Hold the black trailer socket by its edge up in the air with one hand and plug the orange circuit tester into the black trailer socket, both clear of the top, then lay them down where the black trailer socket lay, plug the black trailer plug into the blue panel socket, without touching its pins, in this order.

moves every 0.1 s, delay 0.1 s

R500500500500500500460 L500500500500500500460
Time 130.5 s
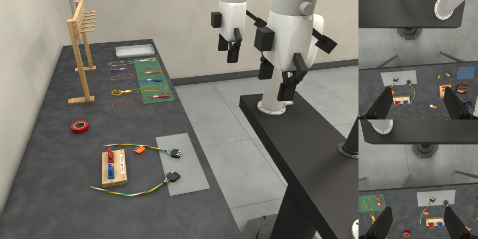C535 R537578449500600500515500401089e608528527 L552570381500600500515500401089e643530332

R497502499500505501460 L497503499500495500460
R492505496501513503460 L491507497500486499460
R487510494501522506464 L484512494500476499466
R483513491502528508500 L478515492501469499500
R480514491502533510500 L476517491501464499500
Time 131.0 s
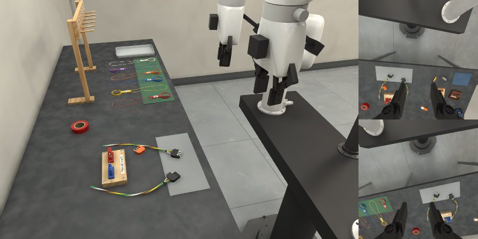C535 R533582447493600502489502401041e608527524 L547574379501600500543500410046e641529336

R478515490502535510500 L475519491501462498500
R478516491501536510500 L474519491500461498500
R478516490500536511500 L473519491500461498500
R479516489500535512500 L473520491500461498500
R478514490499535513500 L474520491500460498500
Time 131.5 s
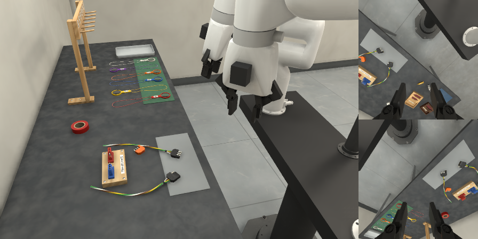C535 R522589442481597513434496425041e604527514 L534584375504600502590497456046e633527344

R478515490497535513500 L474519491500460498500
R478515490496534514500 L474519491500461498500
R479515490495534515500 L474519491499461498500
R478515490495533516500 L474520490499461497500
R479515490494534516500 L474519491499461497500
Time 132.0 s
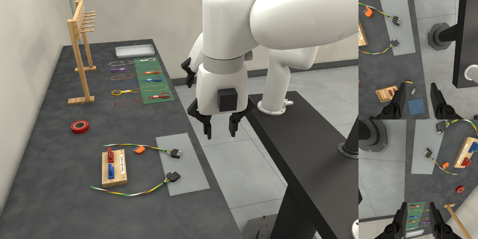C535 R511597437468592522407474475041e599527505 L521593370506600505597493522046e622527351

R478516489494533516500 L474519490499461497500
R479515490493532517500 L474519491498461497500
R479515489492532518500 L474520492498461497500
R479515489491531519500 L474520491498461496500
R478515489490530520500 L473519490498461496500
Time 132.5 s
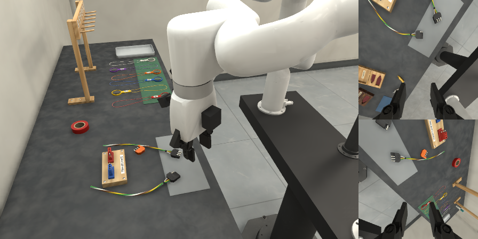C535 R500604432458585532420449531041e592531494 L508603365508599507561489578046e609530356

R478515490489529521500 L473519491498461496500
R478515491489529521500 L474519492498462496500e473514513
R479514490488528522500 L474519490497460496500
R479515489487528522500e493514473 L474520491497461496500
R478514491487527522500 L475519493497462496500
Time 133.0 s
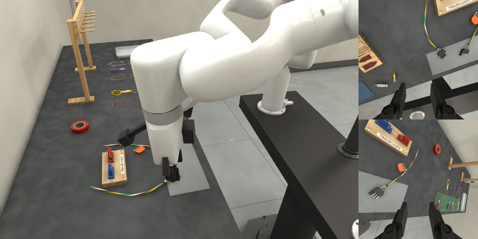C535 R490612427447575540468439572041e586536483 L495612361511599509497491600046e594538362

R479514490486526523500 L474518491497462496500
R480515489485524524500 L475519490497463495500
R479515490484523524500 L477517492498466495500
R478515490484523525500 L481513494498472497500
R478515490484522525500 L486511494498478498500
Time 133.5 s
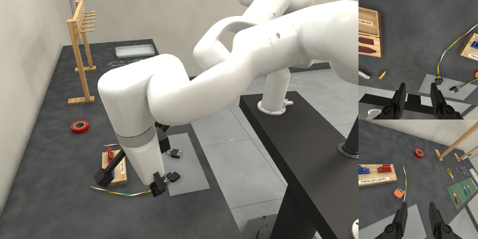C535 R479619422438563547524459588041e583546470 L483621357513599511441498581046e580549363

R479515489483522526500 L491507497499486499500
R479514489483522526500 L495504499500493499500
R483519492486518521500
R489526494490512515500 L499500501500500500500
R494528497495506509500
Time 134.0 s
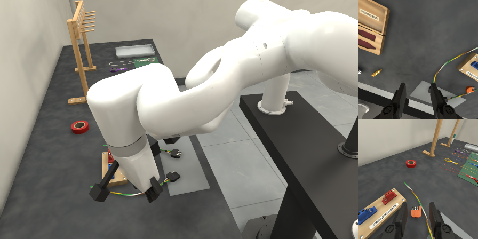C535 R470628417433551554561497579041e579560458 L481623356513598512431500572046e578551363

R497528499
R499519499500500501500
R499509500
R500504501
hold
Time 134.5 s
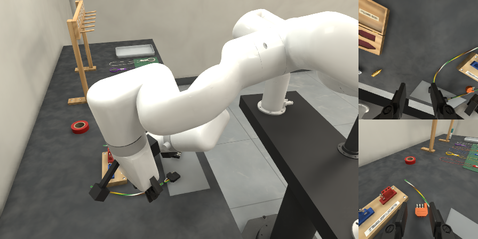C535 R469636417432549555563500578041e578565455 L481623356513598512431500572046e578551363

hold
R500500499
hold
hold
hold
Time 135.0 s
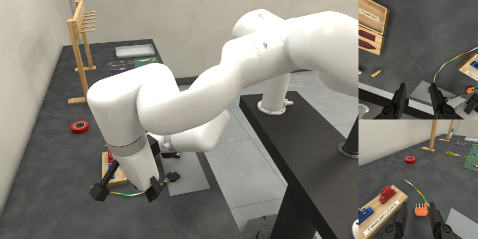C535 R469637417432550555563500578041e578565455 L481623356513598512431500572046e578551363

R501512502
R502523504
R500530506
R497524507499500500500
R493515508
R492509509
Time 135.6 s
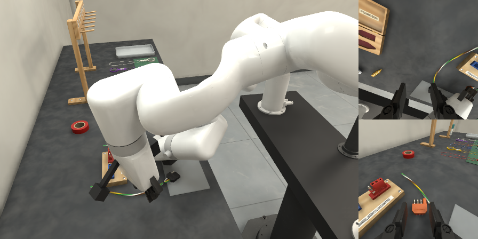C535 R469647419433550554563500578041e576568454 L481623356513598512431500572046e578551363

R493503505500500500500
hold
R498502501
hold
hold
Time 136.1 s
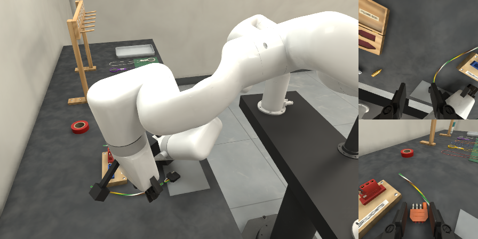C535 R466648421433550555563500577042e575569454 L481623356513598512431500572046e578551363

hold
R500501500500500500460
R500501500500500500460
R500501500500500500490
R500502500500499500490
R500502500500499500490
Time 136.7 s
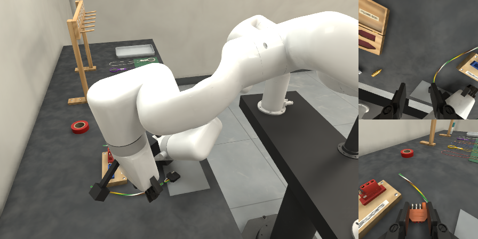C535 R466648421433550555563500577033e575569454 L481623356513598512431500572046e578551363

R500502500500500500490
hold
hold
R501496500
R501484500
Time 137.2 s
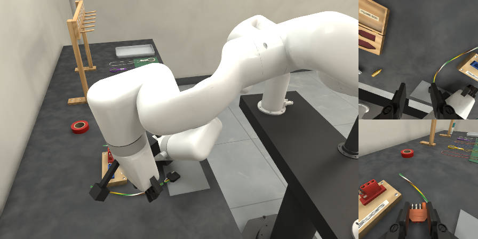C535 R466648421433550555563500577032e575569454 L481623356513598512431500572046e578551363

R501469500
R500456499499499500500
R505456499500496499500
R513460499500490500500
R520467497500485500500
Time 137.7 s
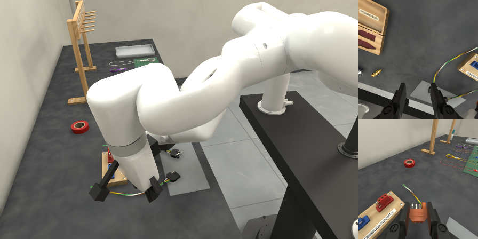C535 R469629421430550550558500581032e580557460 L481623356513598512431500572046e578551363

R524471498500482500500
R524472498500481500500 L502501505
R526474497500481499500 L506502514
R526474496500481499500 L509503527
R525474497500481499500 L512505536
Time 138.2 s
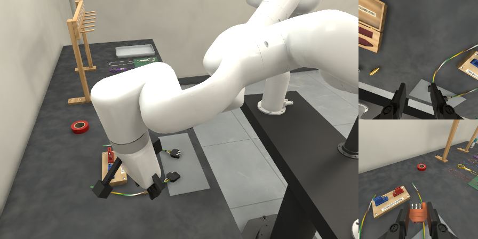C535 R481616419417550525529500596032e591538477 L482623361513598512431500572046e580550365

R525473497500481500500 L515506542
R526474497500481500500 L516506545e517491517
R527474497500480500500 L517507546
R526473497499480499500 L516508545
R526474497500481499500 L513512535
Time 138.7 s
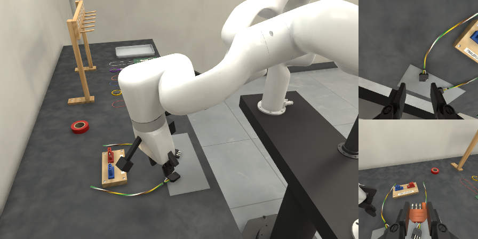C535 R494603418414550496496500600032e597529499 L490627383513598512431500572046e587546372

R526473496500481499500 L508521522500499500500
R524475497500482499500 L504527510
R522477498500483500500 L501525503
R519481498500486500500 L500517500
R514485498500489500500 L500509499
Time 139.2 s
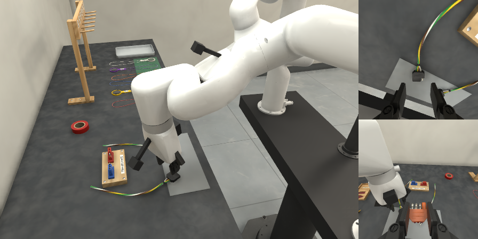C535 R506591416419551471466500594032e601527518 L492637389513598512430500572046e587547375

R508490499500493499500 L499503500
R504495500500496499500
hold
L500500499
hold
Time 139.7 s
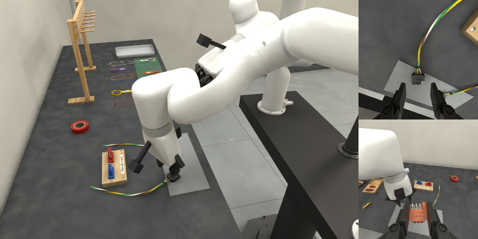C535 R508588416422551465460500592032e602527522 L492638389513598512430500572046e587547375

hold
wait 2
L500508501
L500517501500501500500
L501522500
L501519499
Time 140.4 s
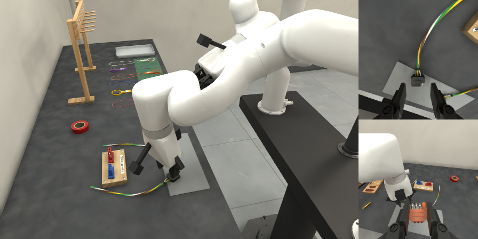C535 R508588416421551465460500592032e602527522 L492642389513598512431500572046e586549376

L500514499
L501513501
L500508501
hold
L500500500
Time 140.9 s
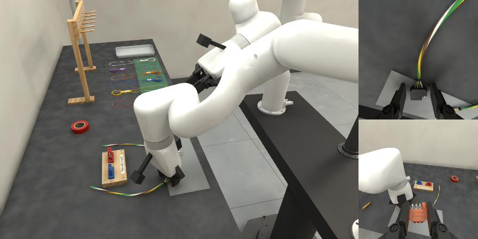C535 R508588416421551465460500592032e602527522 L492648389513598512431500572046e584550377

hold
hold
L500500500500501500460
L500500500500501500460
L499500500500500500460
L500500500500500500463
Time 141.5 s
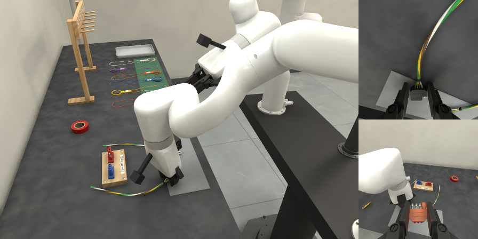C535 R508588416421551465460500592032e602527522 L492648389513598512431500573032e584550377

L500500500
hold
L500494500
L500483500
L499468500
L499458500500501500500e509491497
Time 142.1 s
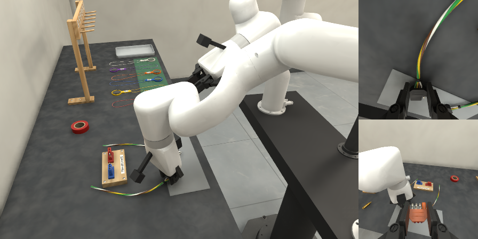C535 R508588416421551465460500592032e602527522 L492644389512598512431500573032e586548375

L499452499500503500500
L499447499500505499500
R500502495 L497447497499507499500
R500507487 L496450497500509499500
R500512476 L493454496500512499500
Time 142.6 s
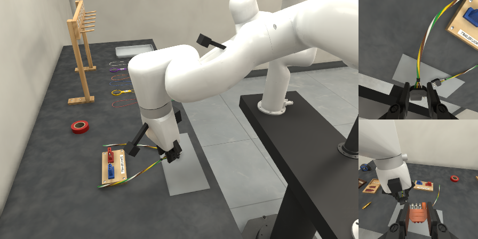C535 R508588415421551465460500592032e601527519 L492619388513599511437500578032e589544372

R499517468500500501500 L489458493500515499500
R498518466 L489466493500516499500
R498518467 L494474495500514499500
R499514472 L502483499500510499500
R499512477 L511492505
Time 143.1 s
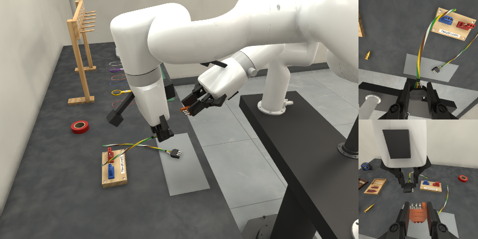C535 R508596400421551466460500592032e598528502 L488602386516598508457500590032e582549370

R500508485 L514498506
R499503492 L510499505
L503500501500500500500
hold
hold
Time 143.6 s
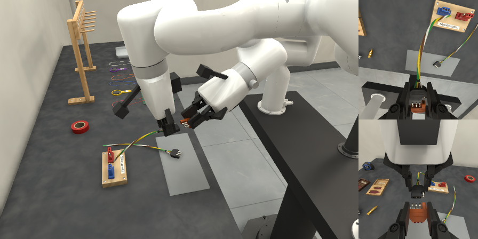C535 R507599394421551465460500592032e598529497 L492601388517598507460500592032e586546370

hold
R500500500
hold
hold
hold
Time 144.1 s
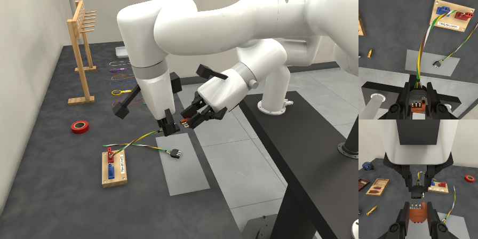C535 R507599394421551465460500592032e598529497 L492600388517598507460500592032e586546370

hold
R498500499
R495501498
R493501498
R494500498
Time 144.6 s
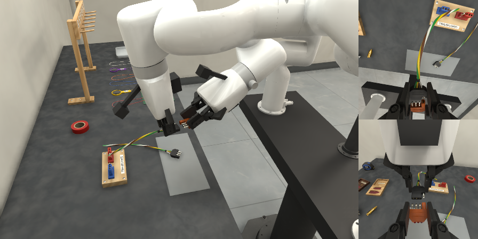C535 R506600394421551466460500592032e597529496 L492600388517598507460500592032e586546370

hold
R498501499
R498501500
R497500499
hold
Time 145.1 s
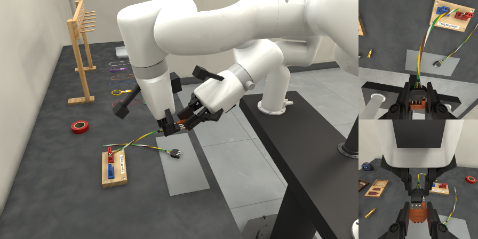C535 R505600393421551465460500592032e597530495 L492600388517598507460500592032e586546370

R497499499
R497500500500501501500 L501500501
R496500500
R495499500 L503500502
R493499500 L503500503501501499500
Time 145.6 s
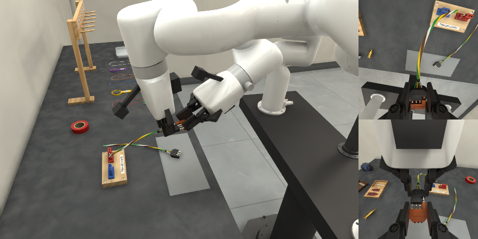C535 R504600393421550466460500592032e596530494 L492600387516598507459500591032e586545370

L504501504501501498500
hold
hold
hold
R493499500 L503501504
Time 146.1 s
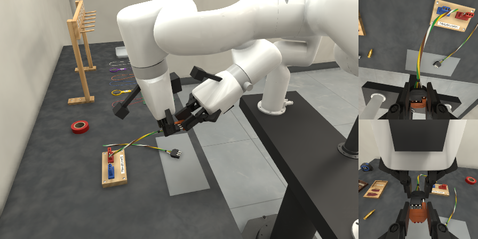C535 R503600393421551466460499592032e596530494 L492601388517598507460500592032e586546370

R491499500500501501500 L504501505501501498500
R489498501 L506501507
R489498501499501502500 L507502508
R488498502499499502500 L507502509501501498500
R487498502499498502500 L507502509502501497500
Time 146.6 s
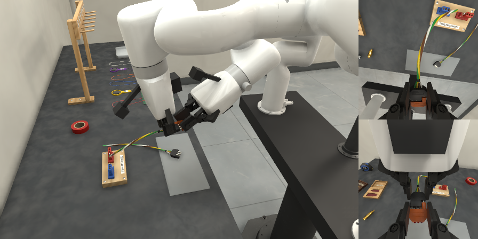C535 R503600392421550465459499591032e596530493 L492600388517598507460500592032e586546370

R487498502499503501500
R488497500499509502500
R488498501499504502500
R488498502499497502500
R487497503499500501500
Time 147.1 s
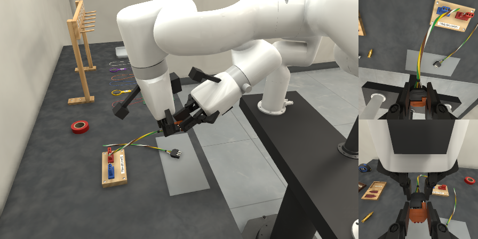C535 R502600392421550465459499591032e596530493 L492601388517598508459499591032e586546370

R489497501499507501500 L508502509501502497500
R488498501499504502500
R487498503499496502500
R488497502499499502500 L508502509
R489497501499507502500
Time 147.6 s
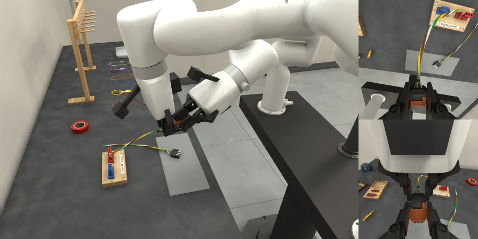C535 R502600392421550464458499591032e596530493 L492600388517598508460500592032e586546370

R489498500499504502500
R487498503499497502500
R488497503499500501500
R489497501500507501500
R489497500500504502500
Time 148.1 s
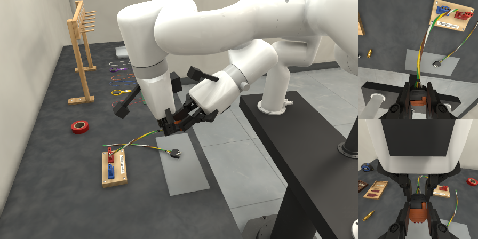C535 R502600392420551467462499592032e596530492 L492600388517598507460500592032e586546370

R488498502499496502500
R488497503499499502500
R489497501499507501500
R489497501499504502500
R488497502499496502500
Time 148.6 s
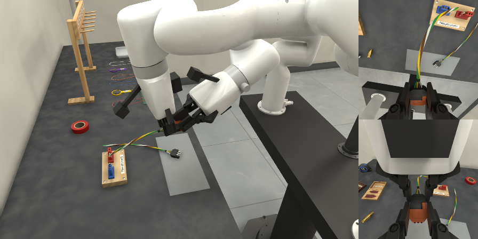C535 R501600392420551468462499592032e596531492 L492600388517598507460500592032e586546370

R488497503499499502500
R489497501499507501500
R489498501499504502500
R488498502499497502500
R488497503500499502500e500502495
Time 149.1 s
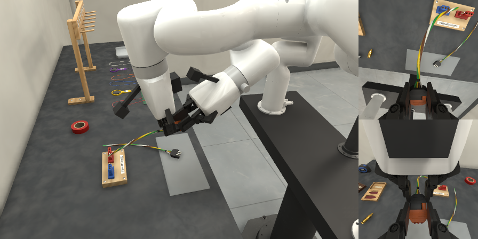C535 R501600392421550465460500591032e595531492 L492600388517598508460500591032e586546370

R489497501500506501500
R489497501500504502500
R488498503499498502500
R489497503499499502500
R489497501499504501500
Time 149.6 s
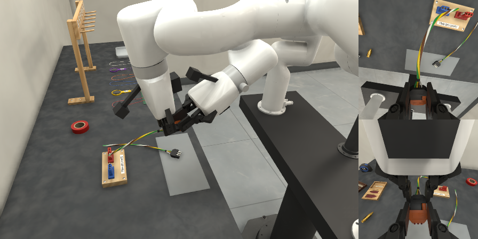C535 R501600392421550465459499591032e596531492 L492600388517598508460500591032e586546370

hold
R489498502499502502500
hold
hold
R489497502500501502500
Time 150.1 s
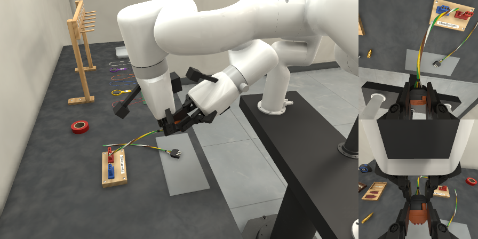C535 R501600392420550466460499592032e596531491 L492600388517598508460500592032e586546370

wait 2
R492498501500501501500 L506502506
R494499500500500500500 L504502504501500498500
R497499500 L502501501
R500500499500499500500 L500500499500500500500
R502500499 L500500498
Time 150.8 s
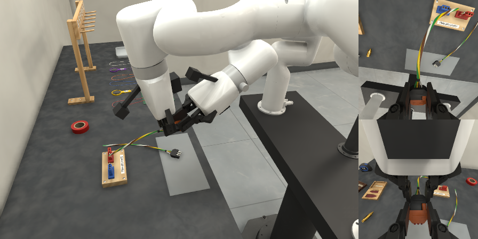C535 R501600392421551466460499592032e596531492 L492600388518598509460499591032e586546370

R503500499 L499500497
L498500497500500501500
hold
R502500499 L499500498
R501500500 L500500499500500500500
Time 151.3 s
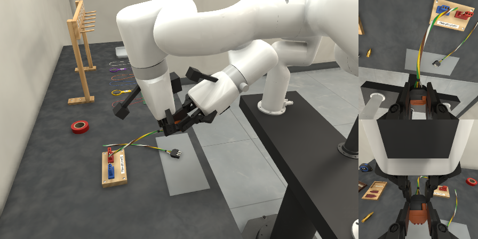C535 R501600392421551466460499592032e596531491 L492600388517598509459499591032e586546370

R500500500 L500500500
hold
R500500500
hold
hold
R500500500500500500514
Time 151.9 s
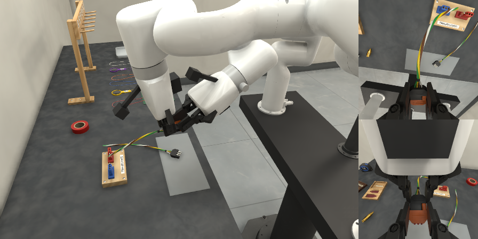C535 R501600392421551466460499592032e596531491 L492600388517598509459499591032e586546370

hold
hold
hold
R507499503 L501500497500498500500
R517496507 L502499492500494500500
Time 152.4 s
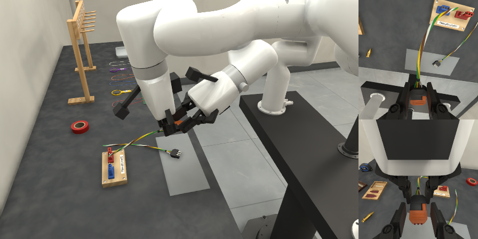C535 R501600392421551466460499592046e596531492 L492601388517598509459499591032e586545370

R528494512500501499500 L504498486500488500500
R531494517500502497500 L504497482500484500500
R524501522500506494500 L505501481500482500500
R509509523500510490500 L504506484500484500500
R498517524501513486500 L503515491500487500500e509494502
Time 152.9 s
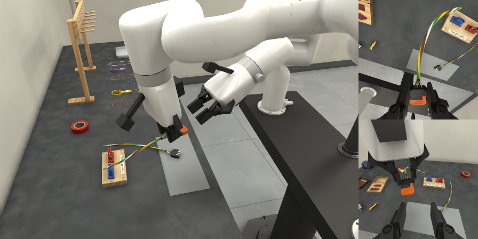C535 R513599400423557471466502594046e599528504 L494601380515598513438499578032e591541367

R492518524501514484500 L500528501500491500500
R490517525500514484500 L499541510
R491518523500514485500 L497549514
R492518523500514485500 L496552517
R493517522501514485500 L496552518
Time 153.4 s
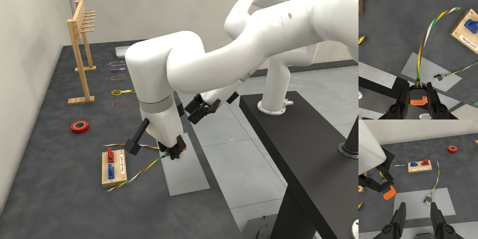C535 R509608412436576488491507599046e598528503 L494620384514598514432500573032e590543371

R492517524501514484500 L496551515
R492518524501514484500 L498549512
R493518523500514485500 L498542508
R493517523500514485500 L499534503
R493517522500513485500 L499525500500499501500
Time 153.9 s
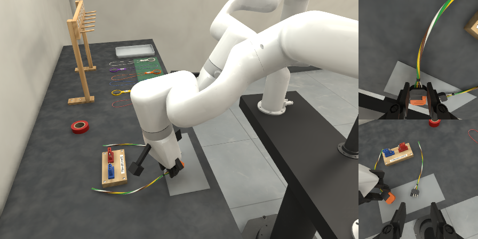C535 R505617424457590502517505598046e596529499 L492642389514598514432500573032e585548375

R493515521500512486500 L501520499
R495513517501510489500 L500512501
R496510513501509491500
R497506508500506494500 L500502500
hold
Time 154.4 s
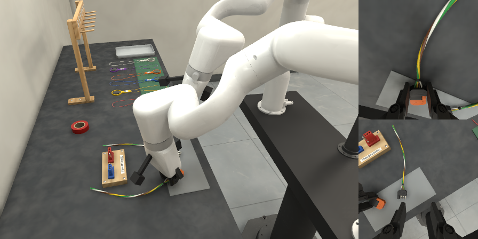C535 R502623432475596509534500594046e593531494 L493648389513598514431499572032e584550376

R500500501 L500500500
hold
hold
hold
L500500500500500500514
hold
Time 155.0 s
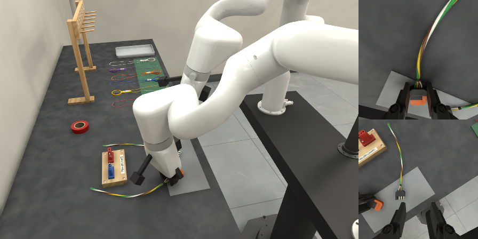C535 R502623432475597509534500594046e593530494 L493648389513598514431499572032e584550376

hold
hold
L500498500
L500489500
L500476500
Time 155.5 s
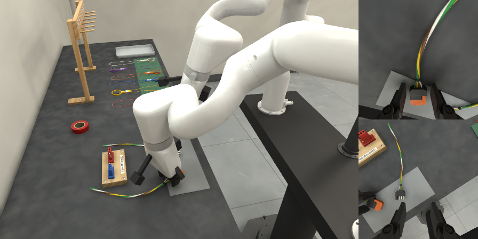C535 R502623432475597509534500594046e593530494 L493648389514598514431499572046e584549376

L499463500500501501500e510490498
L499459499501504503500
L499463499502509508500
L498467497504515513500
L498472496505518516500
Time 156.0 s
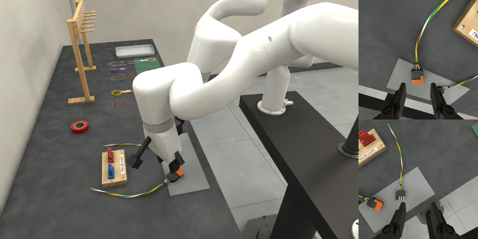C535 R502623432475597509534500594046e593530494 L492630388507599515437493578046e592542372

L497474497506520517500
L497473497506520518500
R498500499 L497474497506520518500
R491502492 L498474496506520518500
R483505484 L497474496506519518500
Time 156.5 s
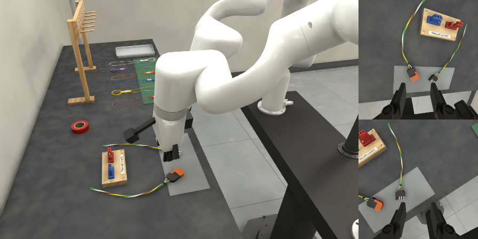C535 R502623432475596508534500594046e592531493 L491617387485595526473470592046e604533363

R474509475e486517464 L498474497506519518500
R470511472 L497473496506520518500
R475519477500500500500 L497473497506520518500
R485526487 L498474497506520518500
R493528495500500500500 L498473498506520518500
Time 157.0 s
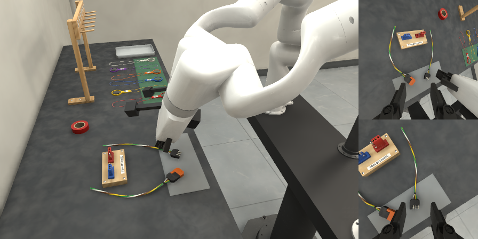C535 R490629421476597509534500594046e585540477 L489604385469584544516459590046e612529356

R498523498 L498473496506520518500
R500515500 L498473496506520518500
L498473497506520518500
R500502500 L498475497506518516500
R500501500 L499479497505516514500
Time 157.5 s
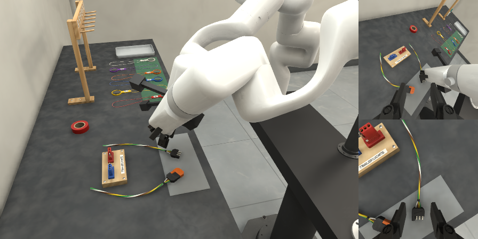C535 R489637420476597509534500594046e583542475 L488591383463568563557463573046e615529352

L499483498505513511500
L500487498503510508500
L500493499502506505500
L500496500
hold
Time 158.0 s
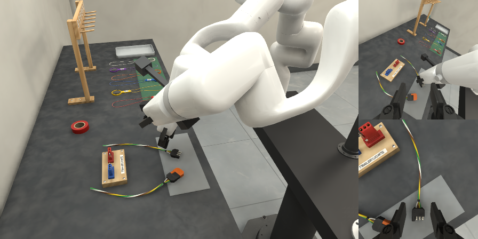C535 R489637420476597509534500594046e583542475 L488584383465559573574470560046e613529352

hold
hold
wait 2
R500509500
R500517501500501500500
R501523501500502500500
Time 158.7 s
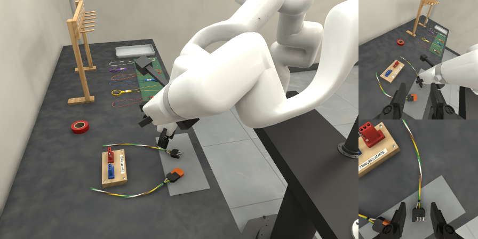C535 R489641420476597509534500594046e583543474 L488584383465559573574469560046e613529352

R500519500
R500515500500501500500
R500513501500501500500
R499506500
R500503500
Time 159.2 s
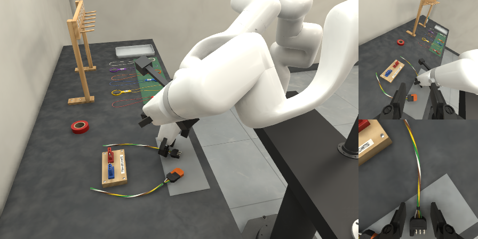C535 R489648420476597509537500593046e581545471 L488584383465559573574469560046e613529352

hold
hold
R500500500
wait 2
R500500500500500500460
R500500500500500500460
R500500500500500500460
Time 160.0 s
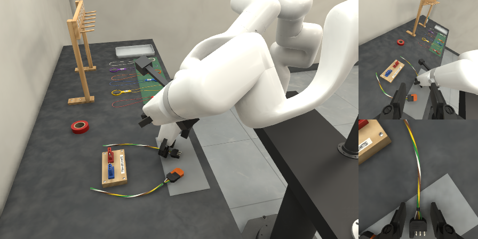C535 R489648420476597509536500593037e581545471 L488584383465559573574469560046e613529352

R500500500500500500463
hold
hold
R500494500 L505500496
R500482500 L514500489
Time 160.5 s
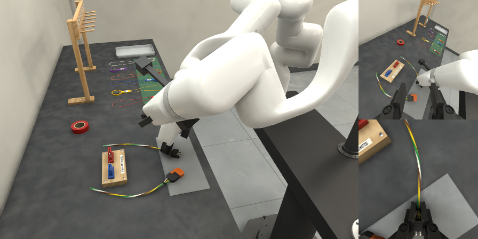C535 R489648420476597509536500593011e581545471 L489584383465559573574469560046e614529352

R500466499 L526499480
R500455499 L535499473
R500456499498498501500 L535503477
R499463496494494503500 L524508488
R500477493491490504500 L510512505
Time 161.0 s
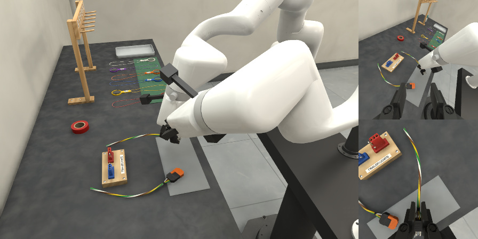C535 R489629419473596505533505594011e585539479 L503585373465558573574470560046e627527346

R500485492489488505500 L500514513
R500487490487487507500 L496510513
R499490491486486507500 L496507509
R500491490486486507500 L498503503
R500490490486486507500
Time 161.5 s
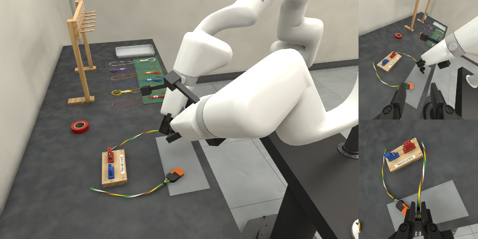C535 R489623414466591478510527596011e588534488 L502589377465559573574469560046e625527347

R500489490486486507500
R500490491486486507500
R500489490485486507500
R500489491486486507500
R500490491487486507500
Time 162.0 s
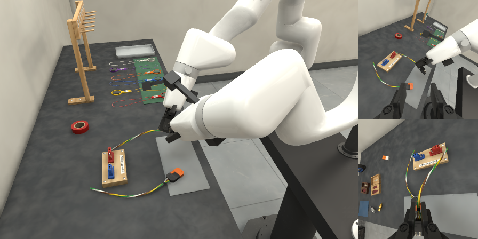C535 R489617410465578449483548586011e586532494 L502589377465559573574469560046e625527347

R501490491487486507500
R501489490486486507500
R501489490486486507500
R501489490486486507500
R501489491487486507500
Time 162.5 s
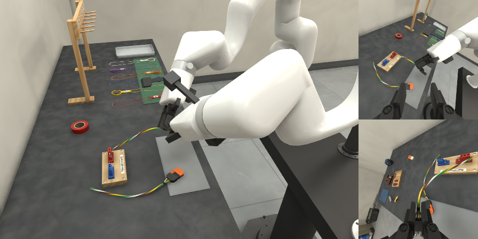C535 R490612405471560425458563566011e584532498 L502589377465559573574469560046e625527347

R501488490486486507500
R500487491486486507500
R501489492486486507500
R501489493486486507500
R501489492486485507500
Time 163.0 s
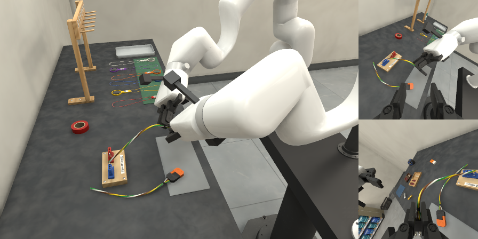C535 R490606400485537408438568538011e579533499 L502589377465559573574469560046e625527347

R501489492486485507500
R501490492486485506500
R502490492486486506500e480512496
R502489493486486507500
R503490493486485507500
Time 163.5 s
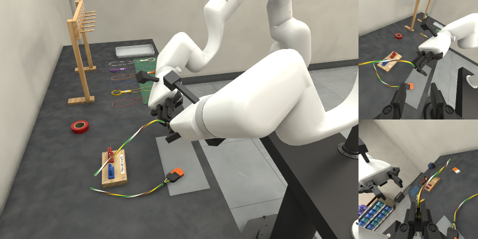C535 R491600396505514401424565506011e570538498 L502589377465559573574469560046e625527347

R502490493486485507500
R501490493487486506500
R502489492487486506500
R502489492486486507500
R502491493486485507500
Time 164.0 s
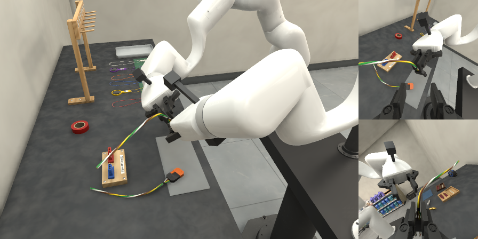C535 R492595392528494404420553473011e557548496 L502589377465559573574469560046e625527347

R502490493486486507500
R501490493487487506500
R501491494488488506500
R502493494490489505500
R501494496492492504500
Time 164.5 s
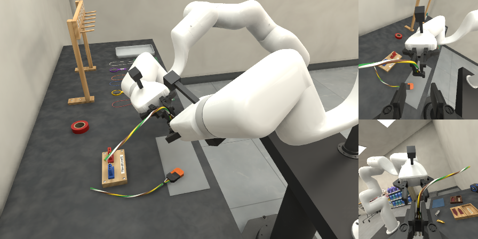C535 R493590389550479416424536446011e546563493 L502589377465559573574469560046e625527347

R501496497494494502500
R500498499
hold
R500499500
hold
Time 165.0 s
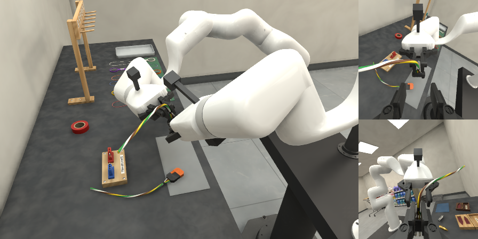C535 R493589388555476420426532440011e543569491 L502589377465559573574469560046e625527347

hold
hold
hold
hold
hold
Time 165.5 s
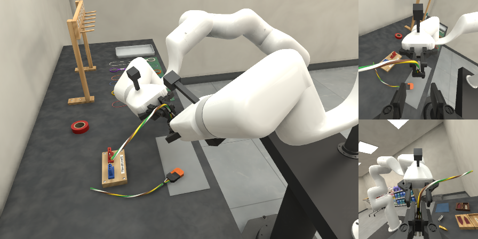C535 R493589388554476420426532440011e543568491 L502589377465559573574469560046e625527347

L497505507501500499500
L494510513502500499500
L493514518502500499500
L494512514502500499500
L495509511
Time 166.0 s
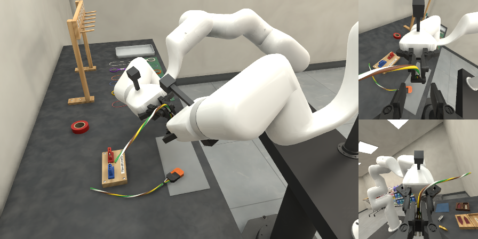C535 R493589388554476420426532440011e543568491 L500593382466557575573467559046e621527349

L496509510501500499500
L497504507
hold
hold
hold
hold
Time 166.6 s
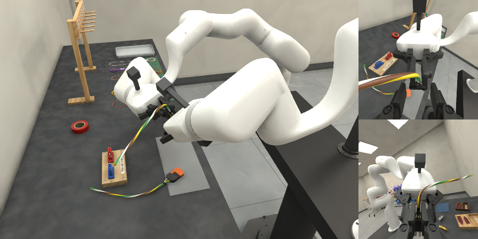C535 R493589388554476420426532440011e543568491 L498596385467557575573465559046e619528350

L500500499500500500460
L500500499500500500460
L500500499500500500460
L500500500500500500462
hold
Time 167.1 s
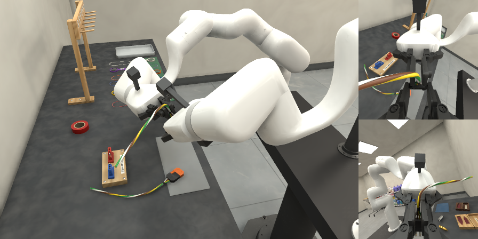C535 R493589388554476420426532440011e543568491 L499596385467557575573465559032e619528350

hold
hold
hold
hold
hold
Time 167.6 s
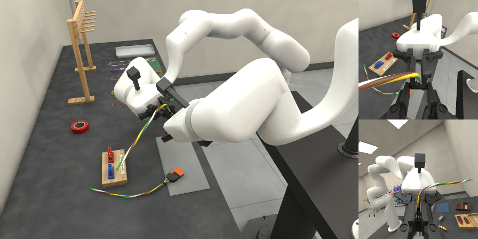C535 R493589388554476420426532440011e543568491 L499596385467557575573465559032e619528350

R500500500500500500511
hold
hold
hold
R497501504 L498501501500498501500
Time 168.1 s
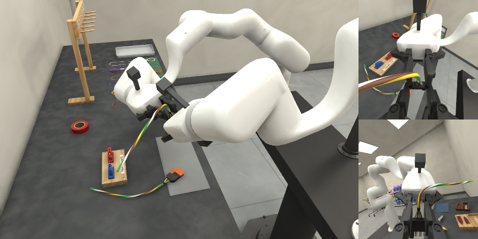C535 R493589388554476420426532440022e543568491 L498596385467557575573465559032e619528350

R491504513 L493504501499495501500
R484507526 L487508503497491501500
R478510539 L479512505495487501500
R480508547 L476514506495484501500
R485504552 L474515506495482502500
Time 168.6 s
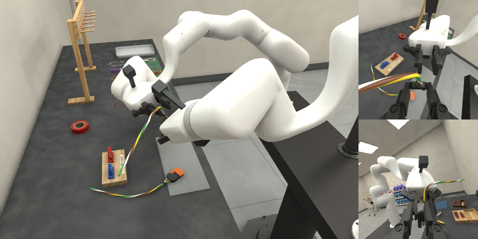C535 R486592400554476420426532441022e540571497 L492599386456559567565469569032e617528352

R490501553 L474515504494481502500
R492501551 L473516505493481502500
R493500545 L473516505493481502500
R495500536e498500511 L473516505494481502500
R496500524 L474515505494481502500e478512527
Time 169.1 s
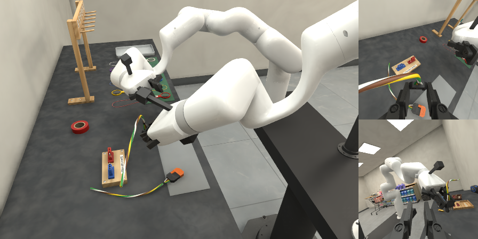C535 R481592424554476419426532441022e539569507 L479607388437564545541478589032e609531360

R499500512 L473515505494481502500
R499499505 L473516505493481502500
L473517504493480502500
R500500500 L474517504494481502500
L473516505494481503500
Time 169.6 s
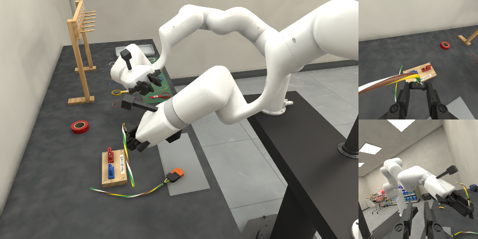C535 R481592429554476420426532440022e539570508 L466615390426566516511488599032e598540377

L473514505494482503500
L473513506493482503500
L475511506494484503500
L479516506495487502500
L484519502497491502500
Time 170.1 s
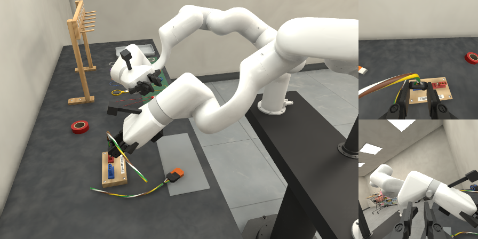C535 R481592429554476420426532440022e539570508 L454623392424563487482498598032e595565405

L489523500498496501500
L493520498
L497512499
L499504500
L500501501
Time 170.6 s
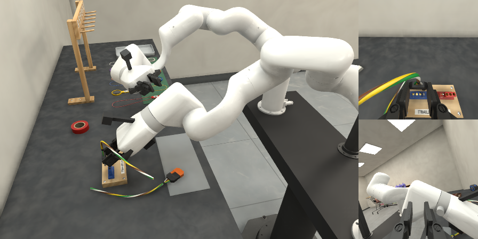C535 R481592429554476420426532440022e539570508 L449631392424562482476500597032e592573407

hold
hold
hold
hold
hold
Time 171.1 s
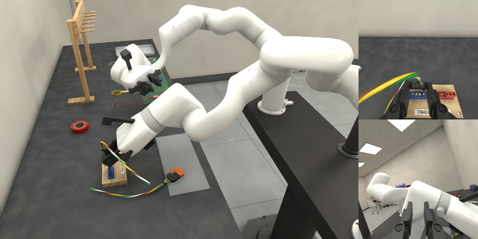C535 R481592429554476420426532440022e539570508 L449631392424562482476500597032e592573407

hold
L505503502
L508505503501499500500
L508506504
L503505502
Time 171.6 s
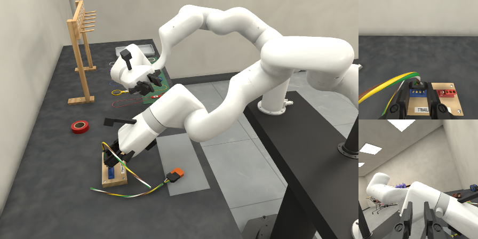C535 R481592429554476420426532440022e539570508 L451632393424562482476499597032e593572407

L500504499
L500504499
L500502500
L500502501
L500502500
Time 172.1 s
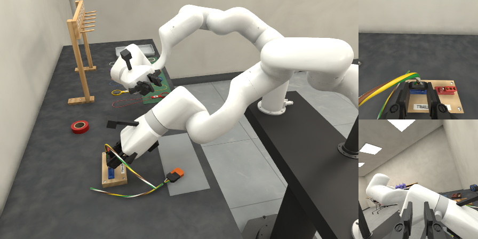C535 R481592429554476420426532440022e539570508 L452634393424562482476499597032e593573408

L500502500
L500503500500500499500
L500505501
L501506501
L501508501500500499500
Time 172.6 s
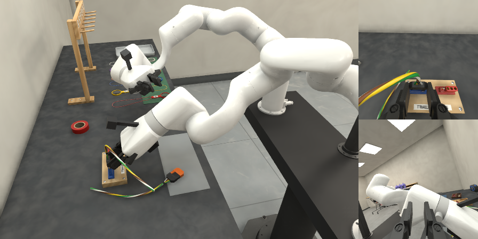C535 R481592429554476420426532440022e539570508 L452635393424563481475499597032e593574408

hold
hold
L501507501
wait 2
L501510500
L502513500500501497500
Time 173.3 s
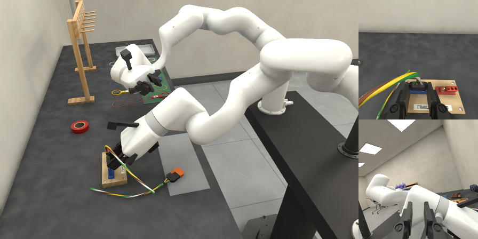C535 R481592429554476420426532440022e539570508 L452635393424562481475499597032e593574408

L502516500
L503518500500500496500
L503518501498500495500
L503519501496500495500
L503520500502500496500e497505500
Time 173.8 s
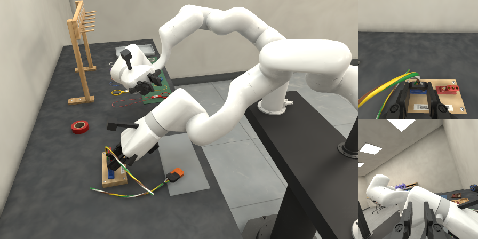C535 R481592429554476420426532440022e539570508 L452636393425563480475501597032e593575408

L503519499507500498500e493495493
L503519500503500496500
L503520501495500495500
L503520501498500496500
L504519500505500497500
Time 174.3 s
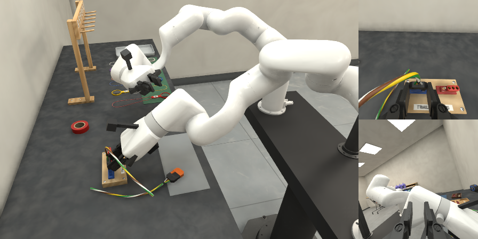C535 R481592429554476420426532440022e539570508 L452636393425563480475502597032e593576409

L503519500503500496500
L503520501496500494500
L503520501498500496500
L504520500505500497500
L503519500502500496500
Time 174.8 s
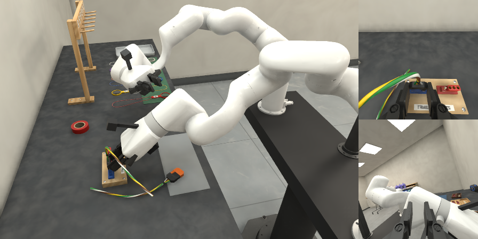C535 R481592429554476420426532440022e539570508 L452637393424562481476500597032e592574407

L503519501496500494500
L503519501498500496500
L504519500506500498500
L503519500502500496500
L503519501495500494500
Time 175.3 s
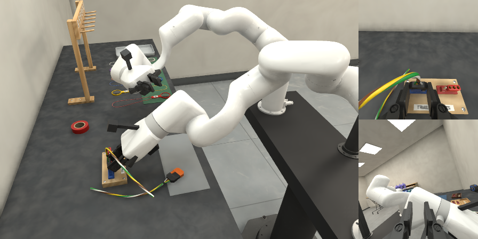C535 R481592429554476420426532440022e539570508 L452637393424562483476496597032e592573407

L503519501498500495500
L504519500506500498500
L503519500503500497500
L503519501496500495500
L503518501498500495500
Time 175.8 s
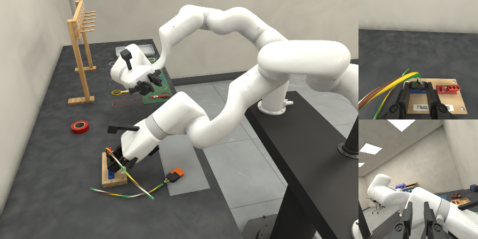C535 R481592429554476420426532440022e539570508 L452638393424563482476499597032e592575408

L504518500504500497500
L504518500504500497500
L503518501501500496500
hold
hold
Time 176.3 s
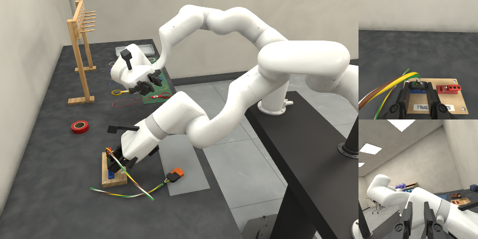C535 R481592429554476420426532440022e539570508 L452638393424563482476499597032e592574407

L503518501500500496500
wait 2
L503514501500500497500
L502510500500500498500
L501505500500500499500
L500501500
L499498500500500500500
L499496500500500501500
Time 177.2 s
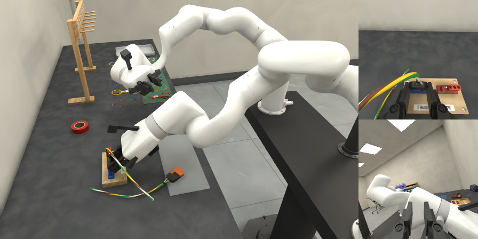C535 R481592429554476420426532440022e539570508 L452638393424563482476499597032e592574407

hold
hold
L499498500
L500499500500500500500
L500500500
hold
hold
L500500500500500500514
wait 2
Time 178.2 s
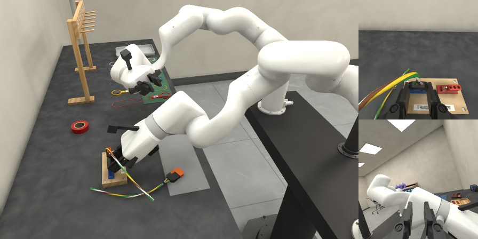C535 R481592429554476420426532440022e539570508 L452637393424563482476499597042e592574407

hold
L506501501
L514500503e512496507
L525497507
L533496509
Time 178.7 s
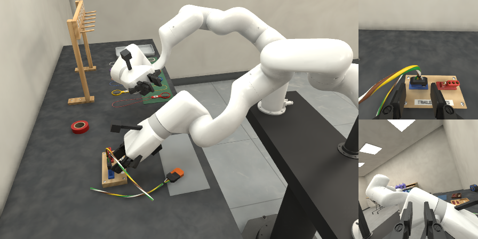C535 R481592429554476420426532440022e539570508 L457637394424563482476499597046e596572409

L536495508
L535496507
L531497508
L524496505500499500500
L516498503
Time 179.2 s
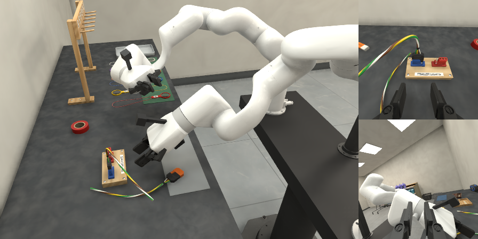C535 R481592429554476420426532440022e539570508 L473635398424563482476499597046e609565412

L508500502
L503500500
hold
hold
hold
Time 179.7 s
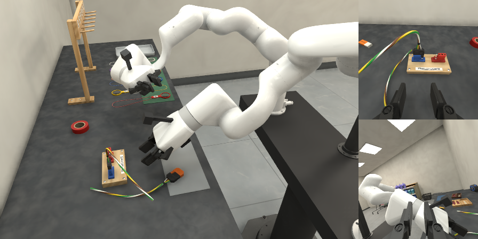C535 R481592429554476420426532440022e539570508 L475635398424563482475499597046e611565412

hold
hold
hold
hold
hold
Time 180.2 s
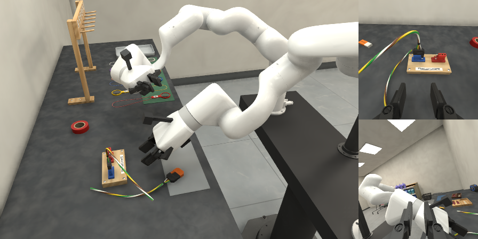C535 R481592429554476420426532440022e539570508 L475635398424563482475499597046e611565412

hold
hold
hold
hold
hold
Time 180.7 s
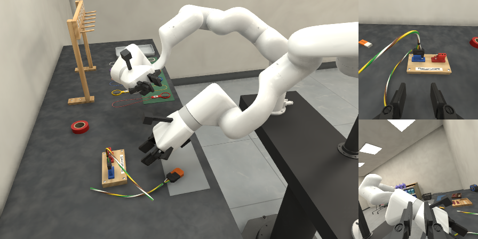C535 R481592429554476420426532440022e539570508 L475635398424563482475499597046e611565412

done
